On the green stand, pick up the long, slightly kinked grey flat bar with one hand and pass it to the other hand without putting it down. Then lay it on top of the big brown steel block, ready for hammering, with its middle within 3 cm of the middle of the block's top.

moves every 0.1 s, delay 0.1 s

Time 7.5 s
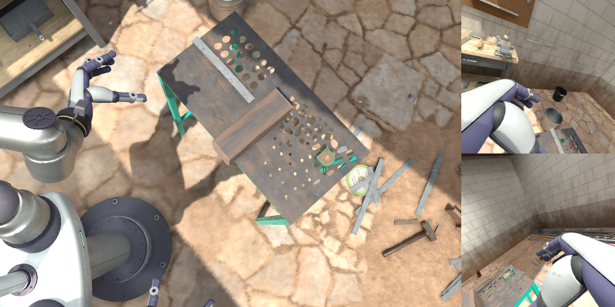C580 R473684203535553578593493464106t516488636i528615637m506616638r482616634 L440670321566559547562492422106t517512636i528385637m506384638r482384634

hold
Lm500501500
Lm500519500r501510502
Lm500542495r504541499
Lm500564476r506569479
Li500501500m500557461r505567459
Lm500534468r503539464
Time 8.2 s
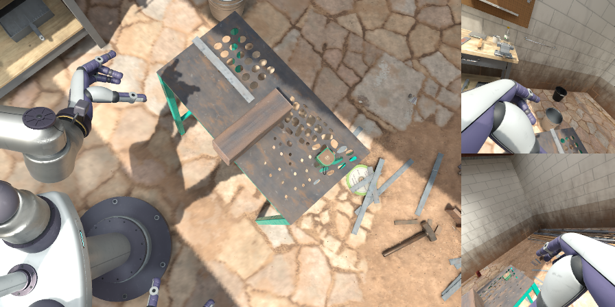C580 R473684203534553578593493464106t516488636i528615637m506616638r482616634 L440670321566559547562492422088t517512636i528385637m506430631r486428631

hold
Lm500503495r500505490
Lr500503492
L501500501
L506498504501501498500
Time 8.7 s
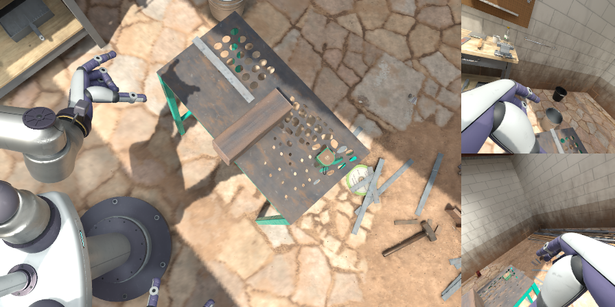C580 R473684203534553578593493464106t516488636i528615637m506616638r482616634 L440670321566559547562492422071t517512636i528386637m505463599r489469590

L515496509503502496500r500500499
L524494515505504493500
L533491520507506491500
L541489525508508489500
L548488528509511488500
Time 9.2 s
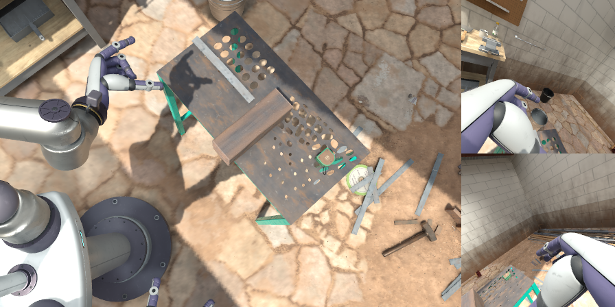C580 R473684203535553578593493464106t516488636i528615637m505616638r482616634 L450667327574549546557492418071t517512636i528386637m505463599r489469589

L551489530510513489500
L555492531510516490500
L555498530510519491500
L553505529510521495500
L551516527509523500500
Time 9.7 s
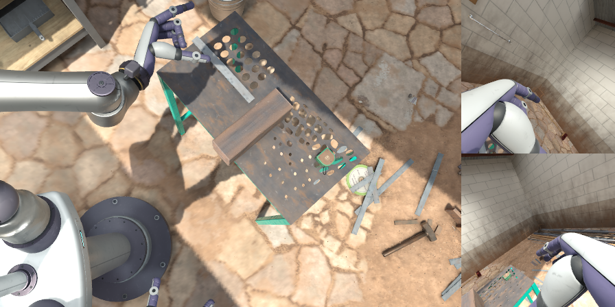C580 R473684203535553578593493464106t516488636i528615637m506616638r482616634 L483662345593525527528500404071t517512636i528386637m505463599r489469589

L548528524508525505500
L542542520508525510500
L535554516508524516500
L527564514508523520500
L518570512509522523500
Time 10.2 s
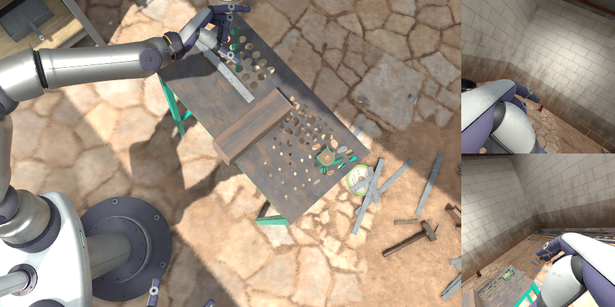C580 R473684203535553578593493464106t516488636i528615637m505616638r482616634 L506684355590542488480514403071t517512636i528386637m505463599r489469589

L510574511509519525500
L501574512509517525500
L493570513509514524500
L487564514508512523500
L484557514506509521500
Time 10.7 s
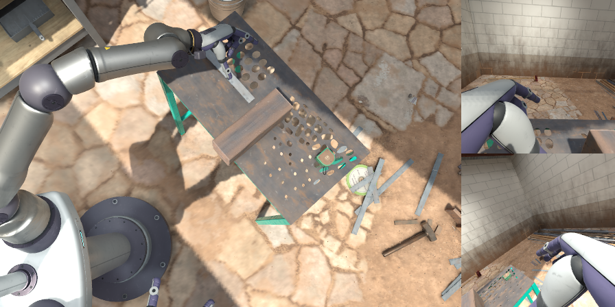C580 R473684203535553578593493464106t516488636i528615637m506616638r482616634 L505725360554580472443510418071t517512636i528386637m506463599r489469589

L482548515505507519500
L484537512505505515500
L486528510504504511500
L491517506502502507500
L496508503501501504500
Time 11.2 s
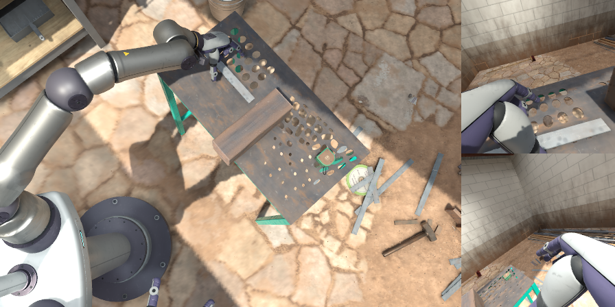C580 R473684203534553578593493464106t516488636i528615637m506616638r482616634 L496746366526593474433498426071t517512636i528386637m506463599r489469589

hold
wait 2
L500500500t500495501i499509501
L500501500t500489501i499514501
L499502501t500488501i499514501
L498503501t500488500i499511498
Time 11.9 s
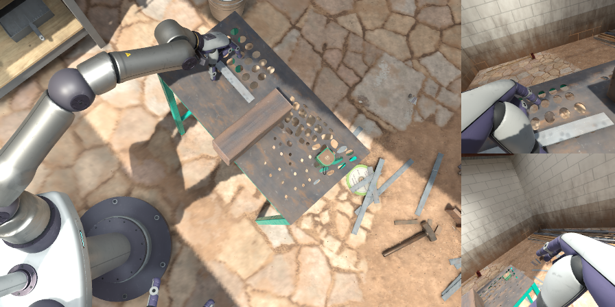C580 R473684203534553578593493464106t516488636i528615637m506616638r482616634 L495748367523594475432496426065t517509636i528392638m505463599r489469589

L498503501t500490499i499511490
L499502501t500490493i499511482
L499502501t500489485i499512479
L498503501t500488481i500504490
L498503501t500496489i500504493
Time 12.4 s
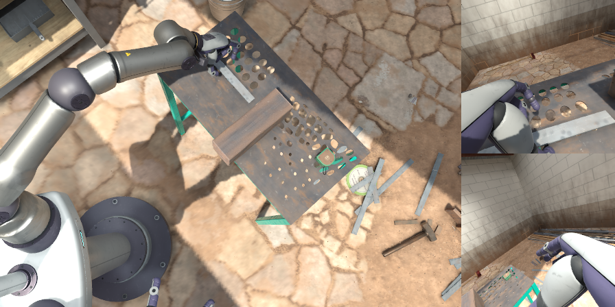C580 R473684203534553578593493464106t516488636i528615637m506616638r482616634 L494750368523594475432497426031t517487630i526415621m505463599r489469589

L498503501t500496494
Lt500501500i500501499
L499502501t500493498i499505497m500501496r500501496
L499503501t500499499i500502499m500500499r500500499
L498503501t500498498i500499500m500500501r500500501
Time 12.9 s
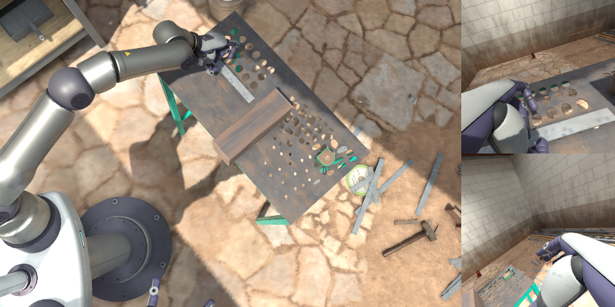C580 R473684203534553578593493464106t516488636i528615637m505616638r482616634 L493751368523594474432496426022t517480618i526419615m506464598r489469588

L498502500
L499502501
L499503501
L499504501
L499508500
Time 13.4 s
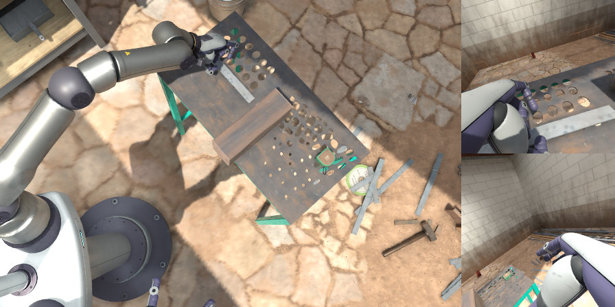C580 R473684203534553578593493464106t516488636i528615637m505616638r482616634 L492753369523594475432496426020t517478616i526419614m505464599r489470588

L499513500
L500515500
L500514500
L500511500
L500507500
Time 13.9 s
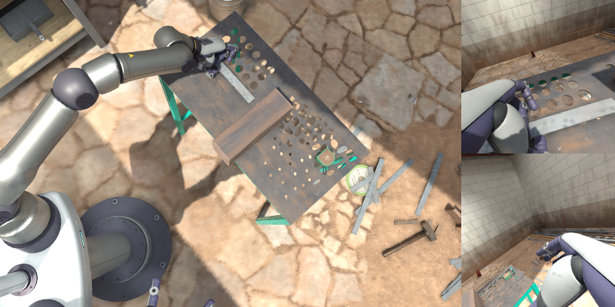C580 R473684203534553578593493464106t516488636i528615637m505616638r482616634 L492759369523594474432496426020t517478616i526419614m505464599r489470588

L500503501
hold
L500500500
hold
hold
L500502500
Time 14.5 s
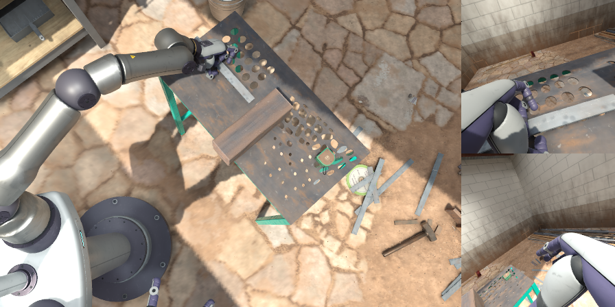C580 R473684203534553578593493464106t516488636i528615637m506616638r482616634 L492761369523594474432496426020t517478616i526419614m506464599r489470588

L500505500500500499500
L500506500
L500506500
L500506500
L500500500
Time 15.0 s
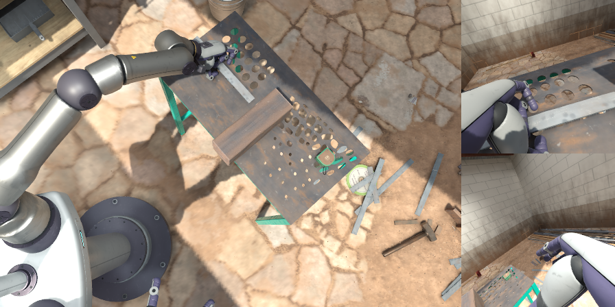C580 R473684203534553578593493464106t516488636i528615637m505616638r482616634 L492763369524594475432497426020t518478616i526419614m505464599r489470588

hold
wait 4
Lt500499500i500501500
Lt500496498i500505500
hold
Lt500496498i500505500
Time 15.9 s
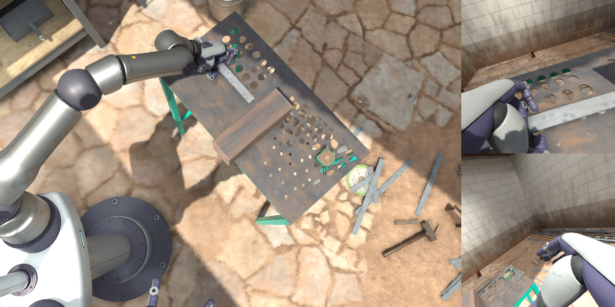C580 R473684203534553578593493464106t516488636i528615637m505616638r482616634 L492763369524594474432497426018t517476615i526420614m506464599r489470588

Lt500496499i500505500
Lt500496499i500505500
Lt500496499i500505500
Li500501500
Lt500498500
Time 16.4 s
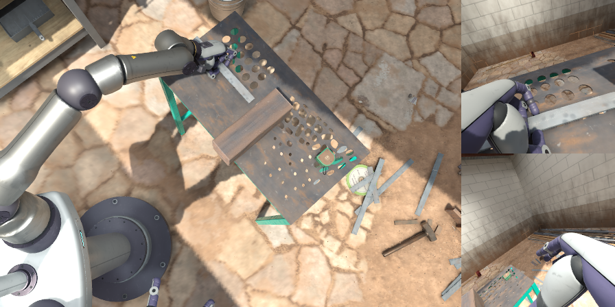C580 R473684203534553578593493464106t516488636i528615637m506616638r482616634 L492763369524594474432497426007t518470613i525429615m506464599r489470588

Lt500499499i500504497m500500499r500500499
L500501500t500493497i499511494m500502496r500501496
Lt501487495i499515491m500502495r500502495
L499502500t502486494m500502495r500501495
Lt502484493i499514493m500502495r500501495
Lm500502495r500501495
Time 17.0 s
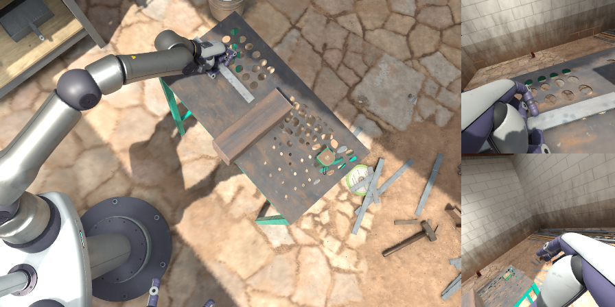C580 R473684203534553578593493464106t516488636i528615637m505616638r482616634 L492763369524594475432497426004t517469613i525431613m506466593r489471583

Lm500502495r500501495
Lm500501495r500501495
Lm500501495r500501495
Lm500501495r500500495
Rt500501500i500499500m500499500r500499500 Lm500501495r500500496
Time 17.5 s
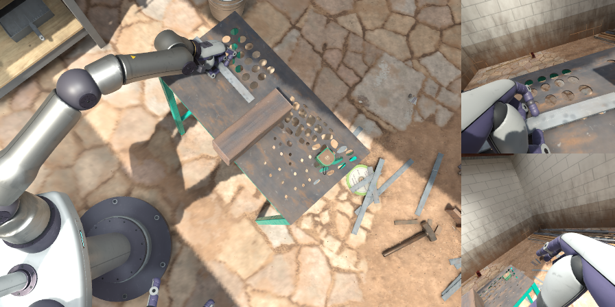C580 R473684203534553578593493464106t516488636i528615637m506616638r482616634 L492763369524594475432498426002t517469614i525431613m506469585r489473575

Rt500506501i499494501m500493500r501493500 L500502499
Rt500512501i499488501m500488500r501488500 L500500499m500499497r500500498
Rt500514501i499487500m500488500r501488500 L500497499
Rt500512500i499490500m500488500r501489500 L500493500
Rt500511500i499490500m500488500r501489500 L500487500
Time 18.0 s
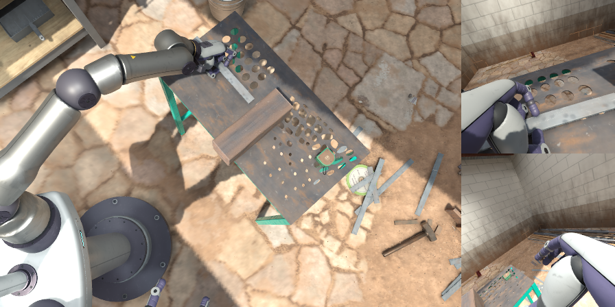C580 R473684203534553578593493464084t517502637i527601638m505603638r484603634 L492762369524594474432497426002t517468613i525431615m505468580r489472571

Rt500504500i500498500m500498500r501494500 L500480500
Rt500500499m500499500r500500499 L500471499500501500500i499516489m500500499
Rt500502500i500497500m500497500r500497500 L499462497
Ri500496500 L499455495500502499500
L499451493501503499500
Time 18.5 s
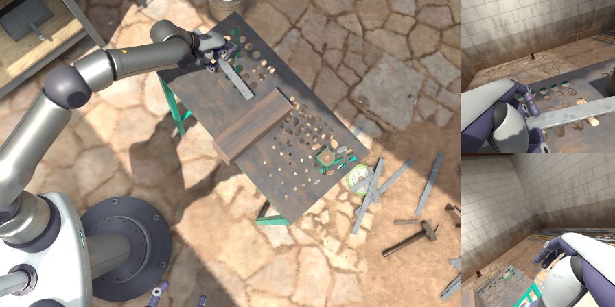C580 R473684203534553578593493464072t517508637i527596638m505596638r484596634 L492750368523594474432497427001t517467612i525430616m505468579r489472571

Rt500508500i500497500m500498500r500499500 L499451491501504499500
Rt500499500i500501500m500499500 L498451488500505499500
Rt500499500i500499500 L498453485500506499500
L497454483501507499500
L497456479501508499500
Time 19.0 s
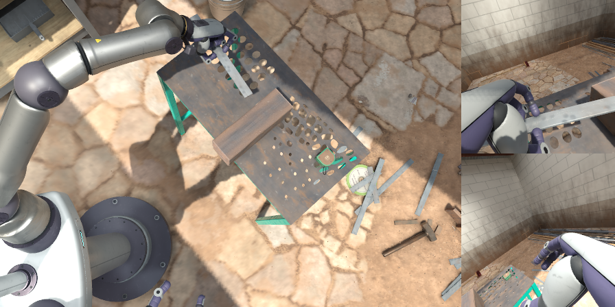C580 R473684203534553578593493464065t517511637i526593638m505592638r484592634 L491722361523594473425500434001t517467612i525430616m506468579r489472571

L496456476500509499500
L495460472500509498500
L495462470501510498500
L495465465501511498500
L494470463501511498500
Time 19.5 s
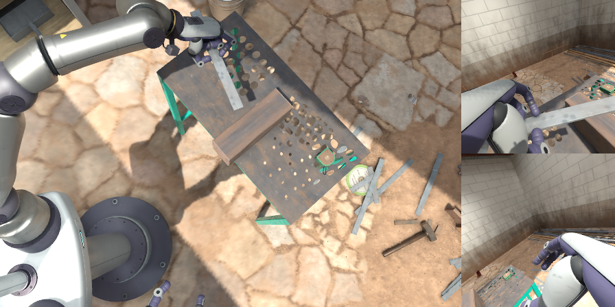C580 R473684203534553578593493464065t517511637i526592638m506592638r484592634 L489699346521594472415504448001t517467612i525430616m505468579r489472571

L494474464501511498500
L495481468500510498500
L496487474500508498500t502487494i499516487
L497491481500505499500
L498494489500503500500
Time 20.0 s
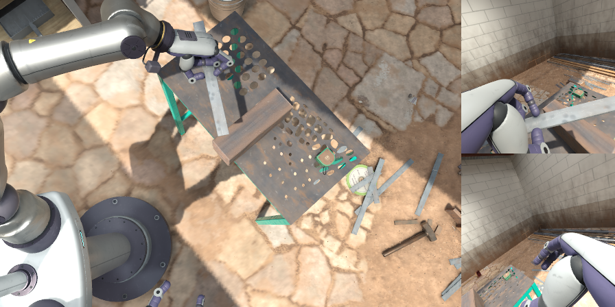C580 R473684203534553578593493464065t517511637i526592638m506592638r484592634 L486689329520593469407508464001t517467612i525431616m505468579r489472571

hold
hold
hold
R501500501
R503499505502499501500
R505497512505498504500
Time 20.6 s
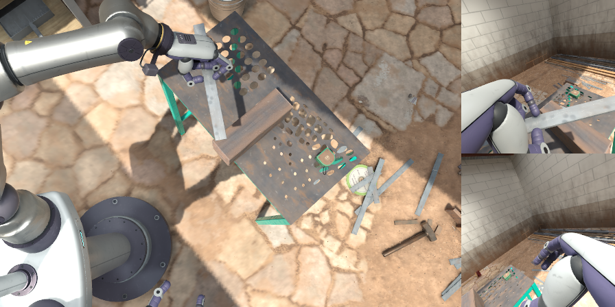C580 R473684203534553578593493464065t517511637i526592638m506592638r484592634 L486688327519593469406508466001t517467612i525431616m505468579r489472571

R509495520508498506500
R513493527512497508500
R515492534514496510500
R517490538516495512500
R519489542517495515500
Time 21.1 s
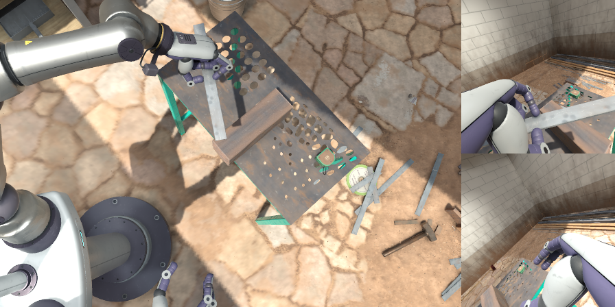C580 R479681216524542587594511469065t517511637i526592638m506592638r484592634 L486688327519593469406508466001t517467612i525431616m505468579r489472571

R521489545518494517500
R521489547519493519500
R520490547519493521500
R519492546517493523500
R518495544516492524500
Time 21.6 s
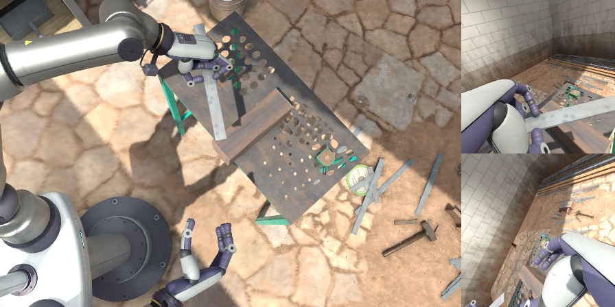C580 R487675238505518598588546487065t517511637i526592638m505592638r484593634 L486688327519593469406508466001t517467612i525431616m506468579r489472571

R517497540514492525500
R514500536512492525500
R511504533510491525500
R509507527508492524500
R507509522505492523500
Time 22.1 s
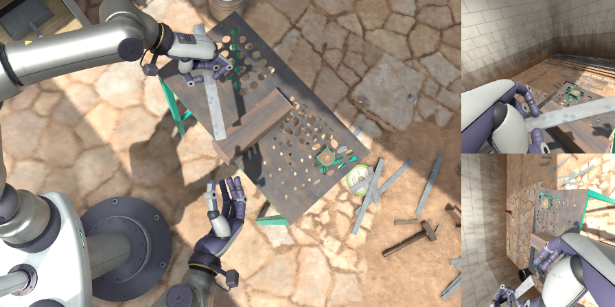C580 R496672263487488599552584517065t517511637i526592638m506592638r484593634 L486688327519593469406508466001t517467612i525431616m505468579r489472571

R505511518503492522500
R503513514501493520500
R501513510500494517500
R500513508499495515500
R500511505498496512500
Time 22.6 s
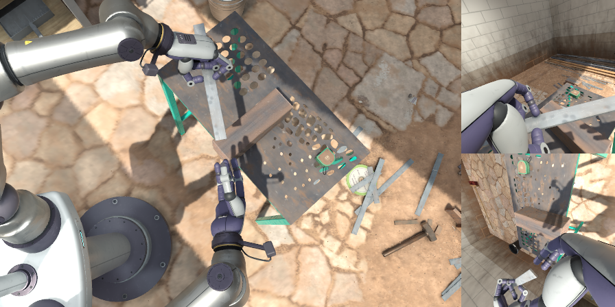C580 R498678272482478596512596524065t517511637i526592638m505592638r484593634 L486688327519593469406508466001t517467612i525431616m505468579r489472571

R499509503498496509500 Lt503487495i499517486
R499507502499497506500
R499504501500499504500
hold
hold
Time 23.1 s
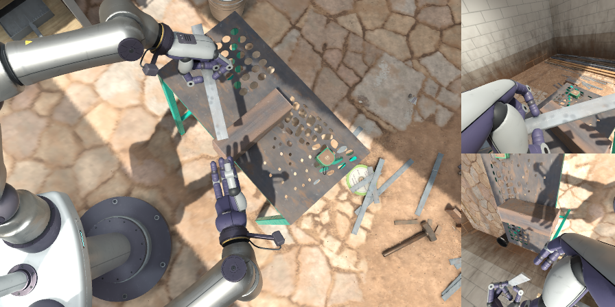C580 R498683273480478595496597522065t517511637i526592638m505592638r484593634 L486688327519593469406508466002t517468613i525431615m505468579r489472571

hold
R501504505504499500500t500504500i500496500m500495500r500495500
R500508512508498500500 Lt502485493i499515489
R499512520511498501500t500504500i500495500m500495500r500495500
R497511527513498501500t500504500i500495500m500495500r500495500
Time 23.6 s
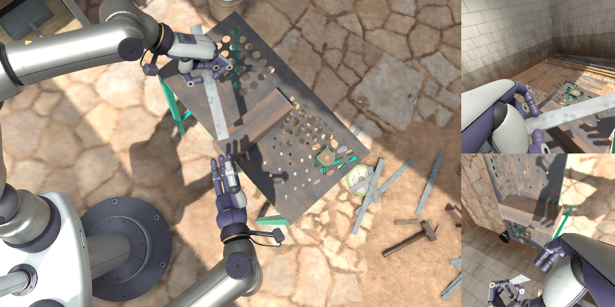C580 R497684276479472593494596528059t517514637i526589638m505588638r485589634 L486688327519593469406508466002t517468614i525431614m506468579r489472571

R495509532509499500500t500504500i499495500m500494500r500495500
R493505533505500500500t500504500i499494500m500494500r500495500
R493502530t500504500i499494500m500494500r500495500
R493501525t500504500i499494500m500494500r500495500
R495499519500500500500t500504500i499494500m500494500r500495500
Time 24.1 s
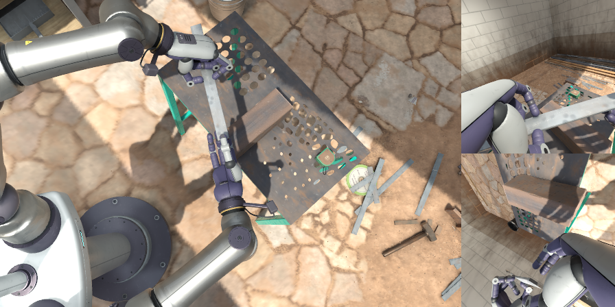C580 R495688292477459588493591541044t517519637i525580638m505580638r485581634 L486688327519593469406508466002t517468614i525431614m506468579r489472571

R497500513t500505500i499494500m500494500r500495500
R498500507t500505500i499494500m500494500r500495500
Rt500505500i499493500m500494500r500495500
Rt499506500i499493500m500494500r500495500
Rt499506500i499493500m500494500r500495500
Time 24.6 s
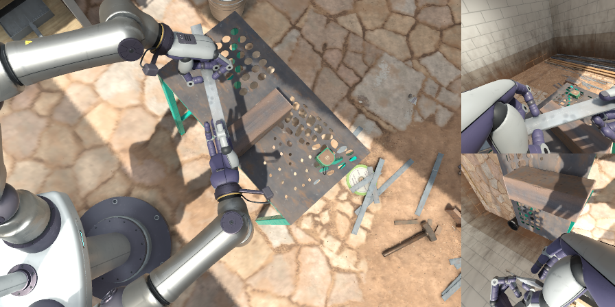C580 R493687298477459588493591541029t517525637i524572638m505571638r486574634 L486688327519593469406508466002t517468614i525431614m505468579r489472571

Rt500506500i499493500m500494500r500495500
Rt500506500i499493500m500494500r500495500
Rt500506500i499493500m500494500r500495500
Rt500506500i499495500m500494500r500495500
Rt500502499i500497499m500499499r501493500
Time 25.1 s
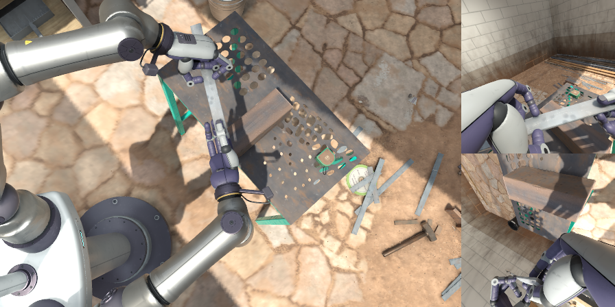C580 R493687298477459588493591541008t516535637i523559639m505560638r487565634 L486688327519593469406508466002t517468614i525431614m506468579r489472571

Rt501513496i499491496m500497498r501490500
Rt503524490i499484492m500493495
Rt504530487i498480490m500490495
Rt503527488i498479490m500490495
Rr500499500
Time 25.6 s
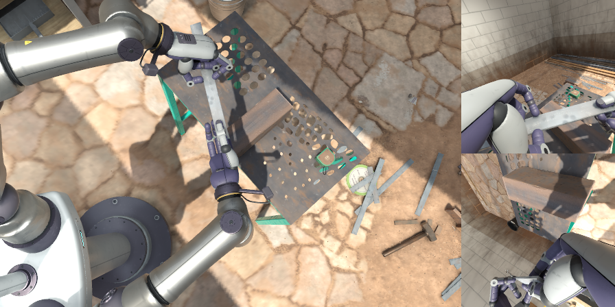C580 R493688298477459588493591540001t517541635i523558638m505559637r488554634 L486688327519593469406508466002t517468614i525431614m505468579r489472571

Rm500489495
Ri498478490 L500500500
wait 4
Lt503485492i499515490
R501498500
hold
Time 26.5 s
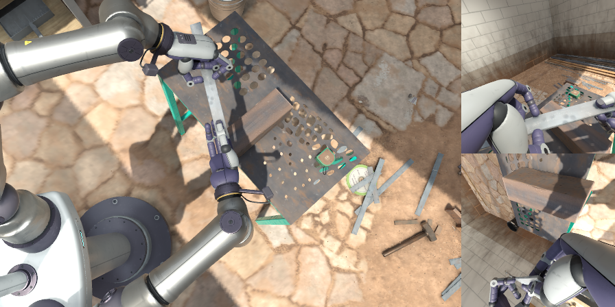C580 R493688298477460589493592540001t517541635i523558639m506559638r488553634 L486688327519593469406508466002t517468614i525431614m505468579r489472571

R500499500
hold
L500501500t502488496i499511493
Lt501496499i500504498
Lt500501500i500499500
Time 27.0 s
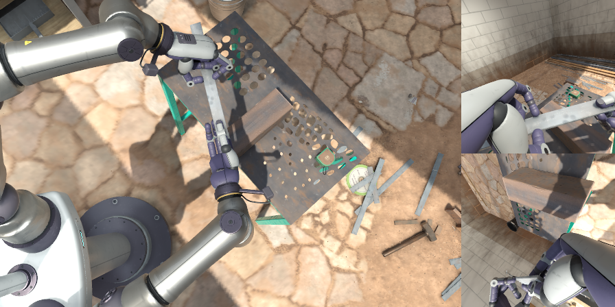C580 R493687298477460589493592540001t517541635i523558639m506559638r488553634 L486688327519593469406508466002t517468614i525431615m506468579r489472571

Lt500502500i500498500
Lt500503501i500497500
Lt500503500i500497500
Lt500505501i501493500m500500503r500500503
Lt500508503i501489500m500498510r500499510
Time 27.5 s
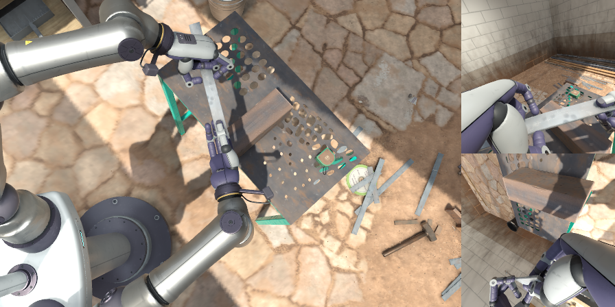C580 R493687298477460589493592540001t517541635i523558639m505559638r488553634 L486688327519593469406508466006t517471614i525428614m505468579r489472571

Rt502525489i498478489m500489494 Lt500509503i501489502m500498513r500499512
Lm500497513r500498510
Lm500497509r500498508
Lm500498506
Lr500499503
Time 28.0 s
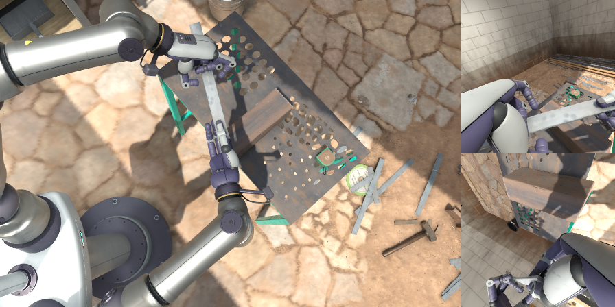C580 R493687298477460589493591540001t517541635i523558638m505559637r488553634 L486688327519593469406508466024t517481617i526416616m505465595r489470585

hold
hold
Lm500499501r500500501
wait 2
L500498500
L500489500
R501499500 L498479500
R508499495501502501500 L492468501
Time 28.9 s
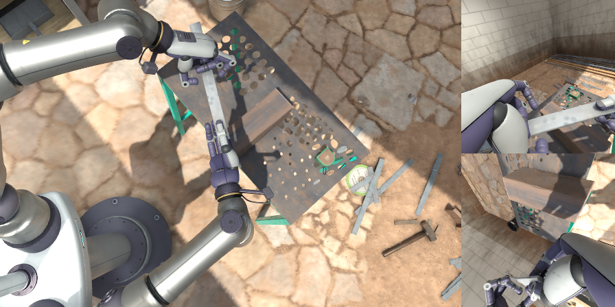C580 R493687298477460589493591540001t517541635i523558638m505558637r488553634 L486685327519593469406508466025t517481617i526416616m505463599r489470588

R516500489501504501500 L485463502
R526500481501507501500 L475466503
R534502476501509501500 L467473505
R537509474501511501500 L467479505
R537519475501512502500 L471484504
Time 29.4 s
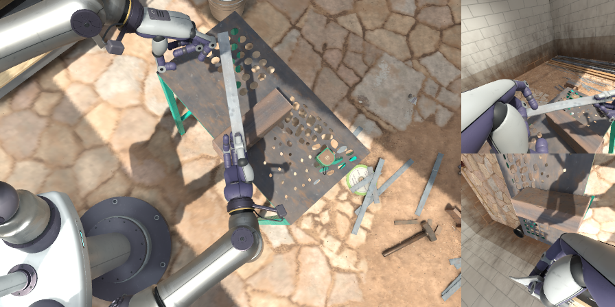C580 R507688289488460591497592540001t517541635i523558638m505558637r488553634 L473667329519593469407508465025t517481617i526416616m505463599r489470588

R528533481500509502500 L478489503
R517545489500506501500 L484492503
R508552496501504501500 L492497502
R504551498 L498499500
R502550500501501500500
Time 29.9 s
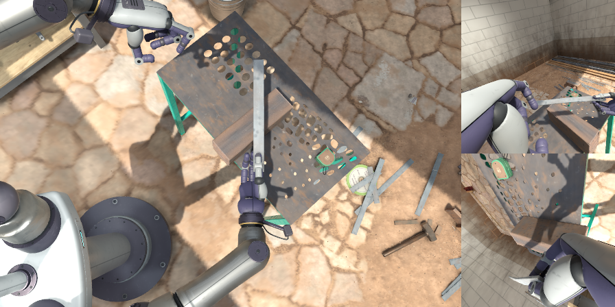C580 R518710282501460592500592540001t516541635i523557638m505558637r488553634 L464663330519593469406508466025t517481617i526416616m506463599r489470588

R500544500
R499534501
R500526500
R500518500
R500514501
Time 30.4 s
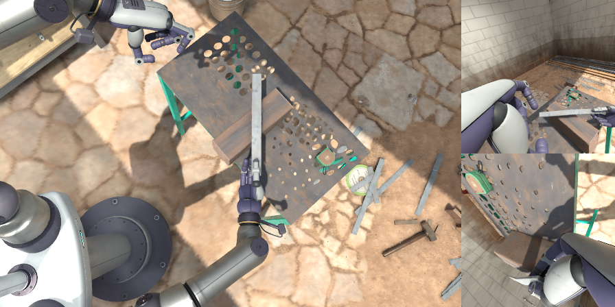C580 R518731282501461592500592539001t516541635i523558638m505558637r488553634 L465663330519593469406508466025t517481617i526416616m506463599r489470588

R500509501
R500508500
R500505500
R500504500t502525490i498478489m500489494
hold
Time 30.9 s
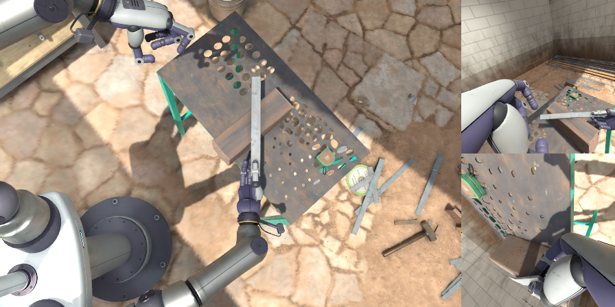C580 R518735282501460592500592540001t517541635i523558638m506558637r488553634 L465663330519593469406508466025t517481617i526416616m505463599r489470588

hold
R500501500
hold
Rt502519493i499483493m500493496
Rt500507498i500494498m500498499
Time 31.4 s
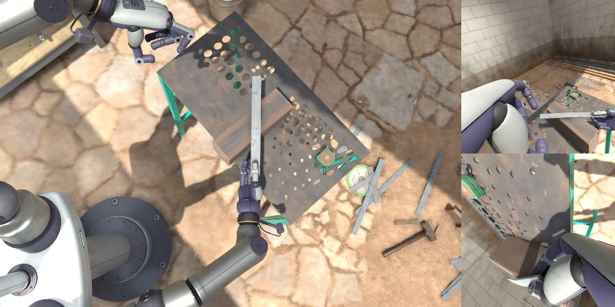C580 R518736282501460592500592540001t516540636i523557638m505557637r488553634 L465663330519593469406508466025t517481617i526416616m505463599r489470588

Rt500499500i500501500m500501500r500501500
Rm500502500r500502500
Rt500499499i500501499m500503500r500503500
Rt500499499i500502499m500503500r500503500
Rt500496500i501507500m500507501r499507500
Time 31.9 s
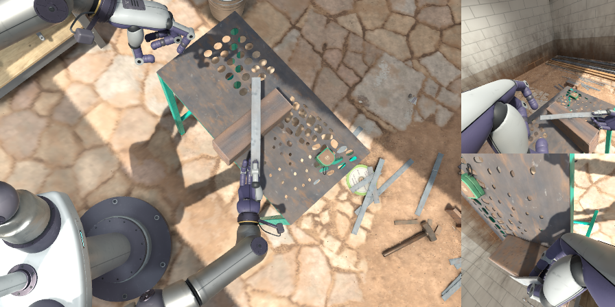C580 R518736282501460592500592540006t517537636i523559638m506559637r488555634 L465663330519593469406508466025t517481617i526416616m505463599r489470588

Rt500489500i501514500m500513500r499513500
Rt500482500i502516500m500516500r498522500
Rt500487501i501512500m500512500
Rt500496501
Rt500503500
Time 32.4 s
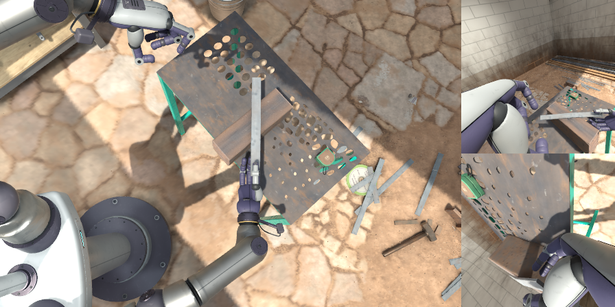C580 R518736282501460591500591540042t517520636i525578638m506578637r486578634 L465663330519593469406508466025t517481617i526416616m505463599r489470588

Rt500504500i500501500m500501500
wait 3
R500500499
R500500495
R500500488
R501499479
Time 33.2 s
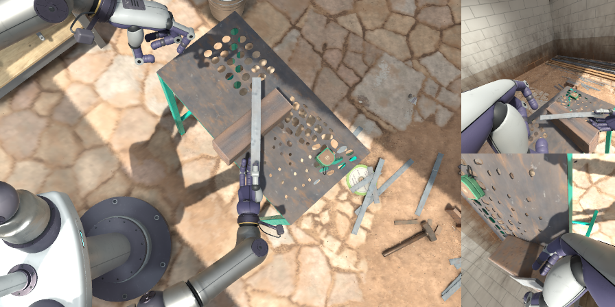C580 R518736281501460591500591540039t517524637i525579638m506579638r486580634 L465663330519593469406508466025t517481617i526416616m506463599r489470588

R501498471
R500494465
R500488462
R500478465
R499470473
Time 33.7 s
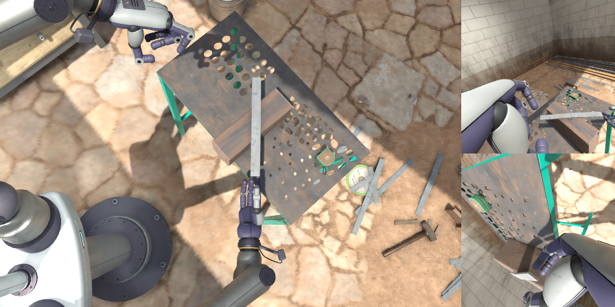C580 R518733265502459591500591541039t517524637i525579638m506579638r486580634 L465663330519593469406508466025t517481617i526416616m505463599r489470588

R499468480
R499472486
R499479491
R499484493
hold
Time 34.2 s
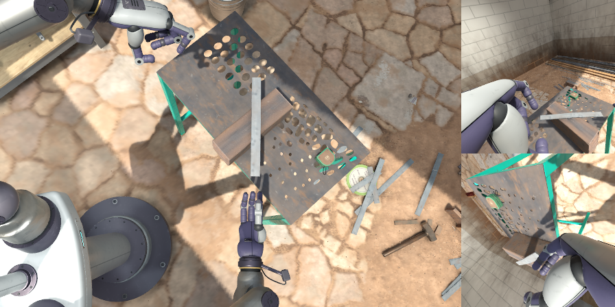C580 R518718254502460591500591540039t517524637i525579638m505579638r486580634 L465663330519593469406508466025t517481617i526416616m505463599r489470588

R500497499
hold
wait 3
R500501500
hold
R501501500
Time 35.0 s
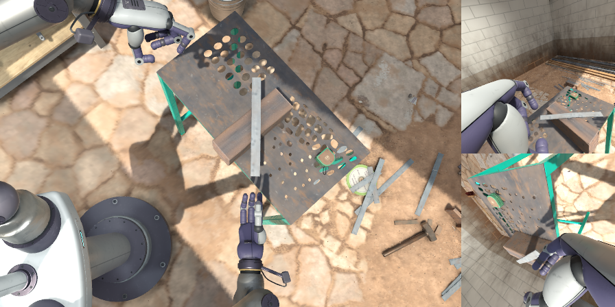C580 R517716253501459591500591541039t517524637i525579638m505579638r486580634 L465663330519593469406508466025t517481617i526416616m506463599r489470588

hold
R500500500
hold
hold
hold
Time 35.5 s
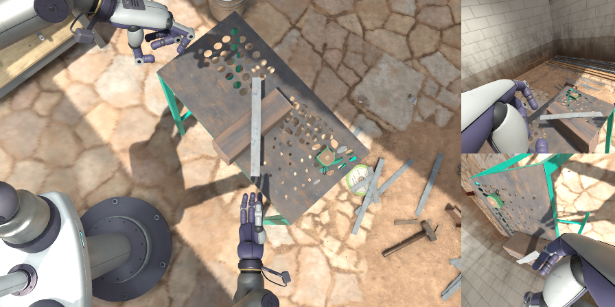C580 R517717253501459591500591541039t517524637i525579638m506579638r486580634 L465663330519593469406508466025t517481617i526416616m505463599r489470588

hold
hold
hold
hold
hold
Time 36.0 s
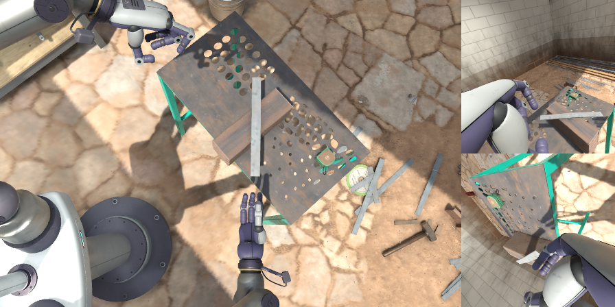C580 R517716253501459591500591541039t517524637i525579638m505579638r486580634 L465663330519593469406508466025t517481617i526416616m505463599r489470588

done
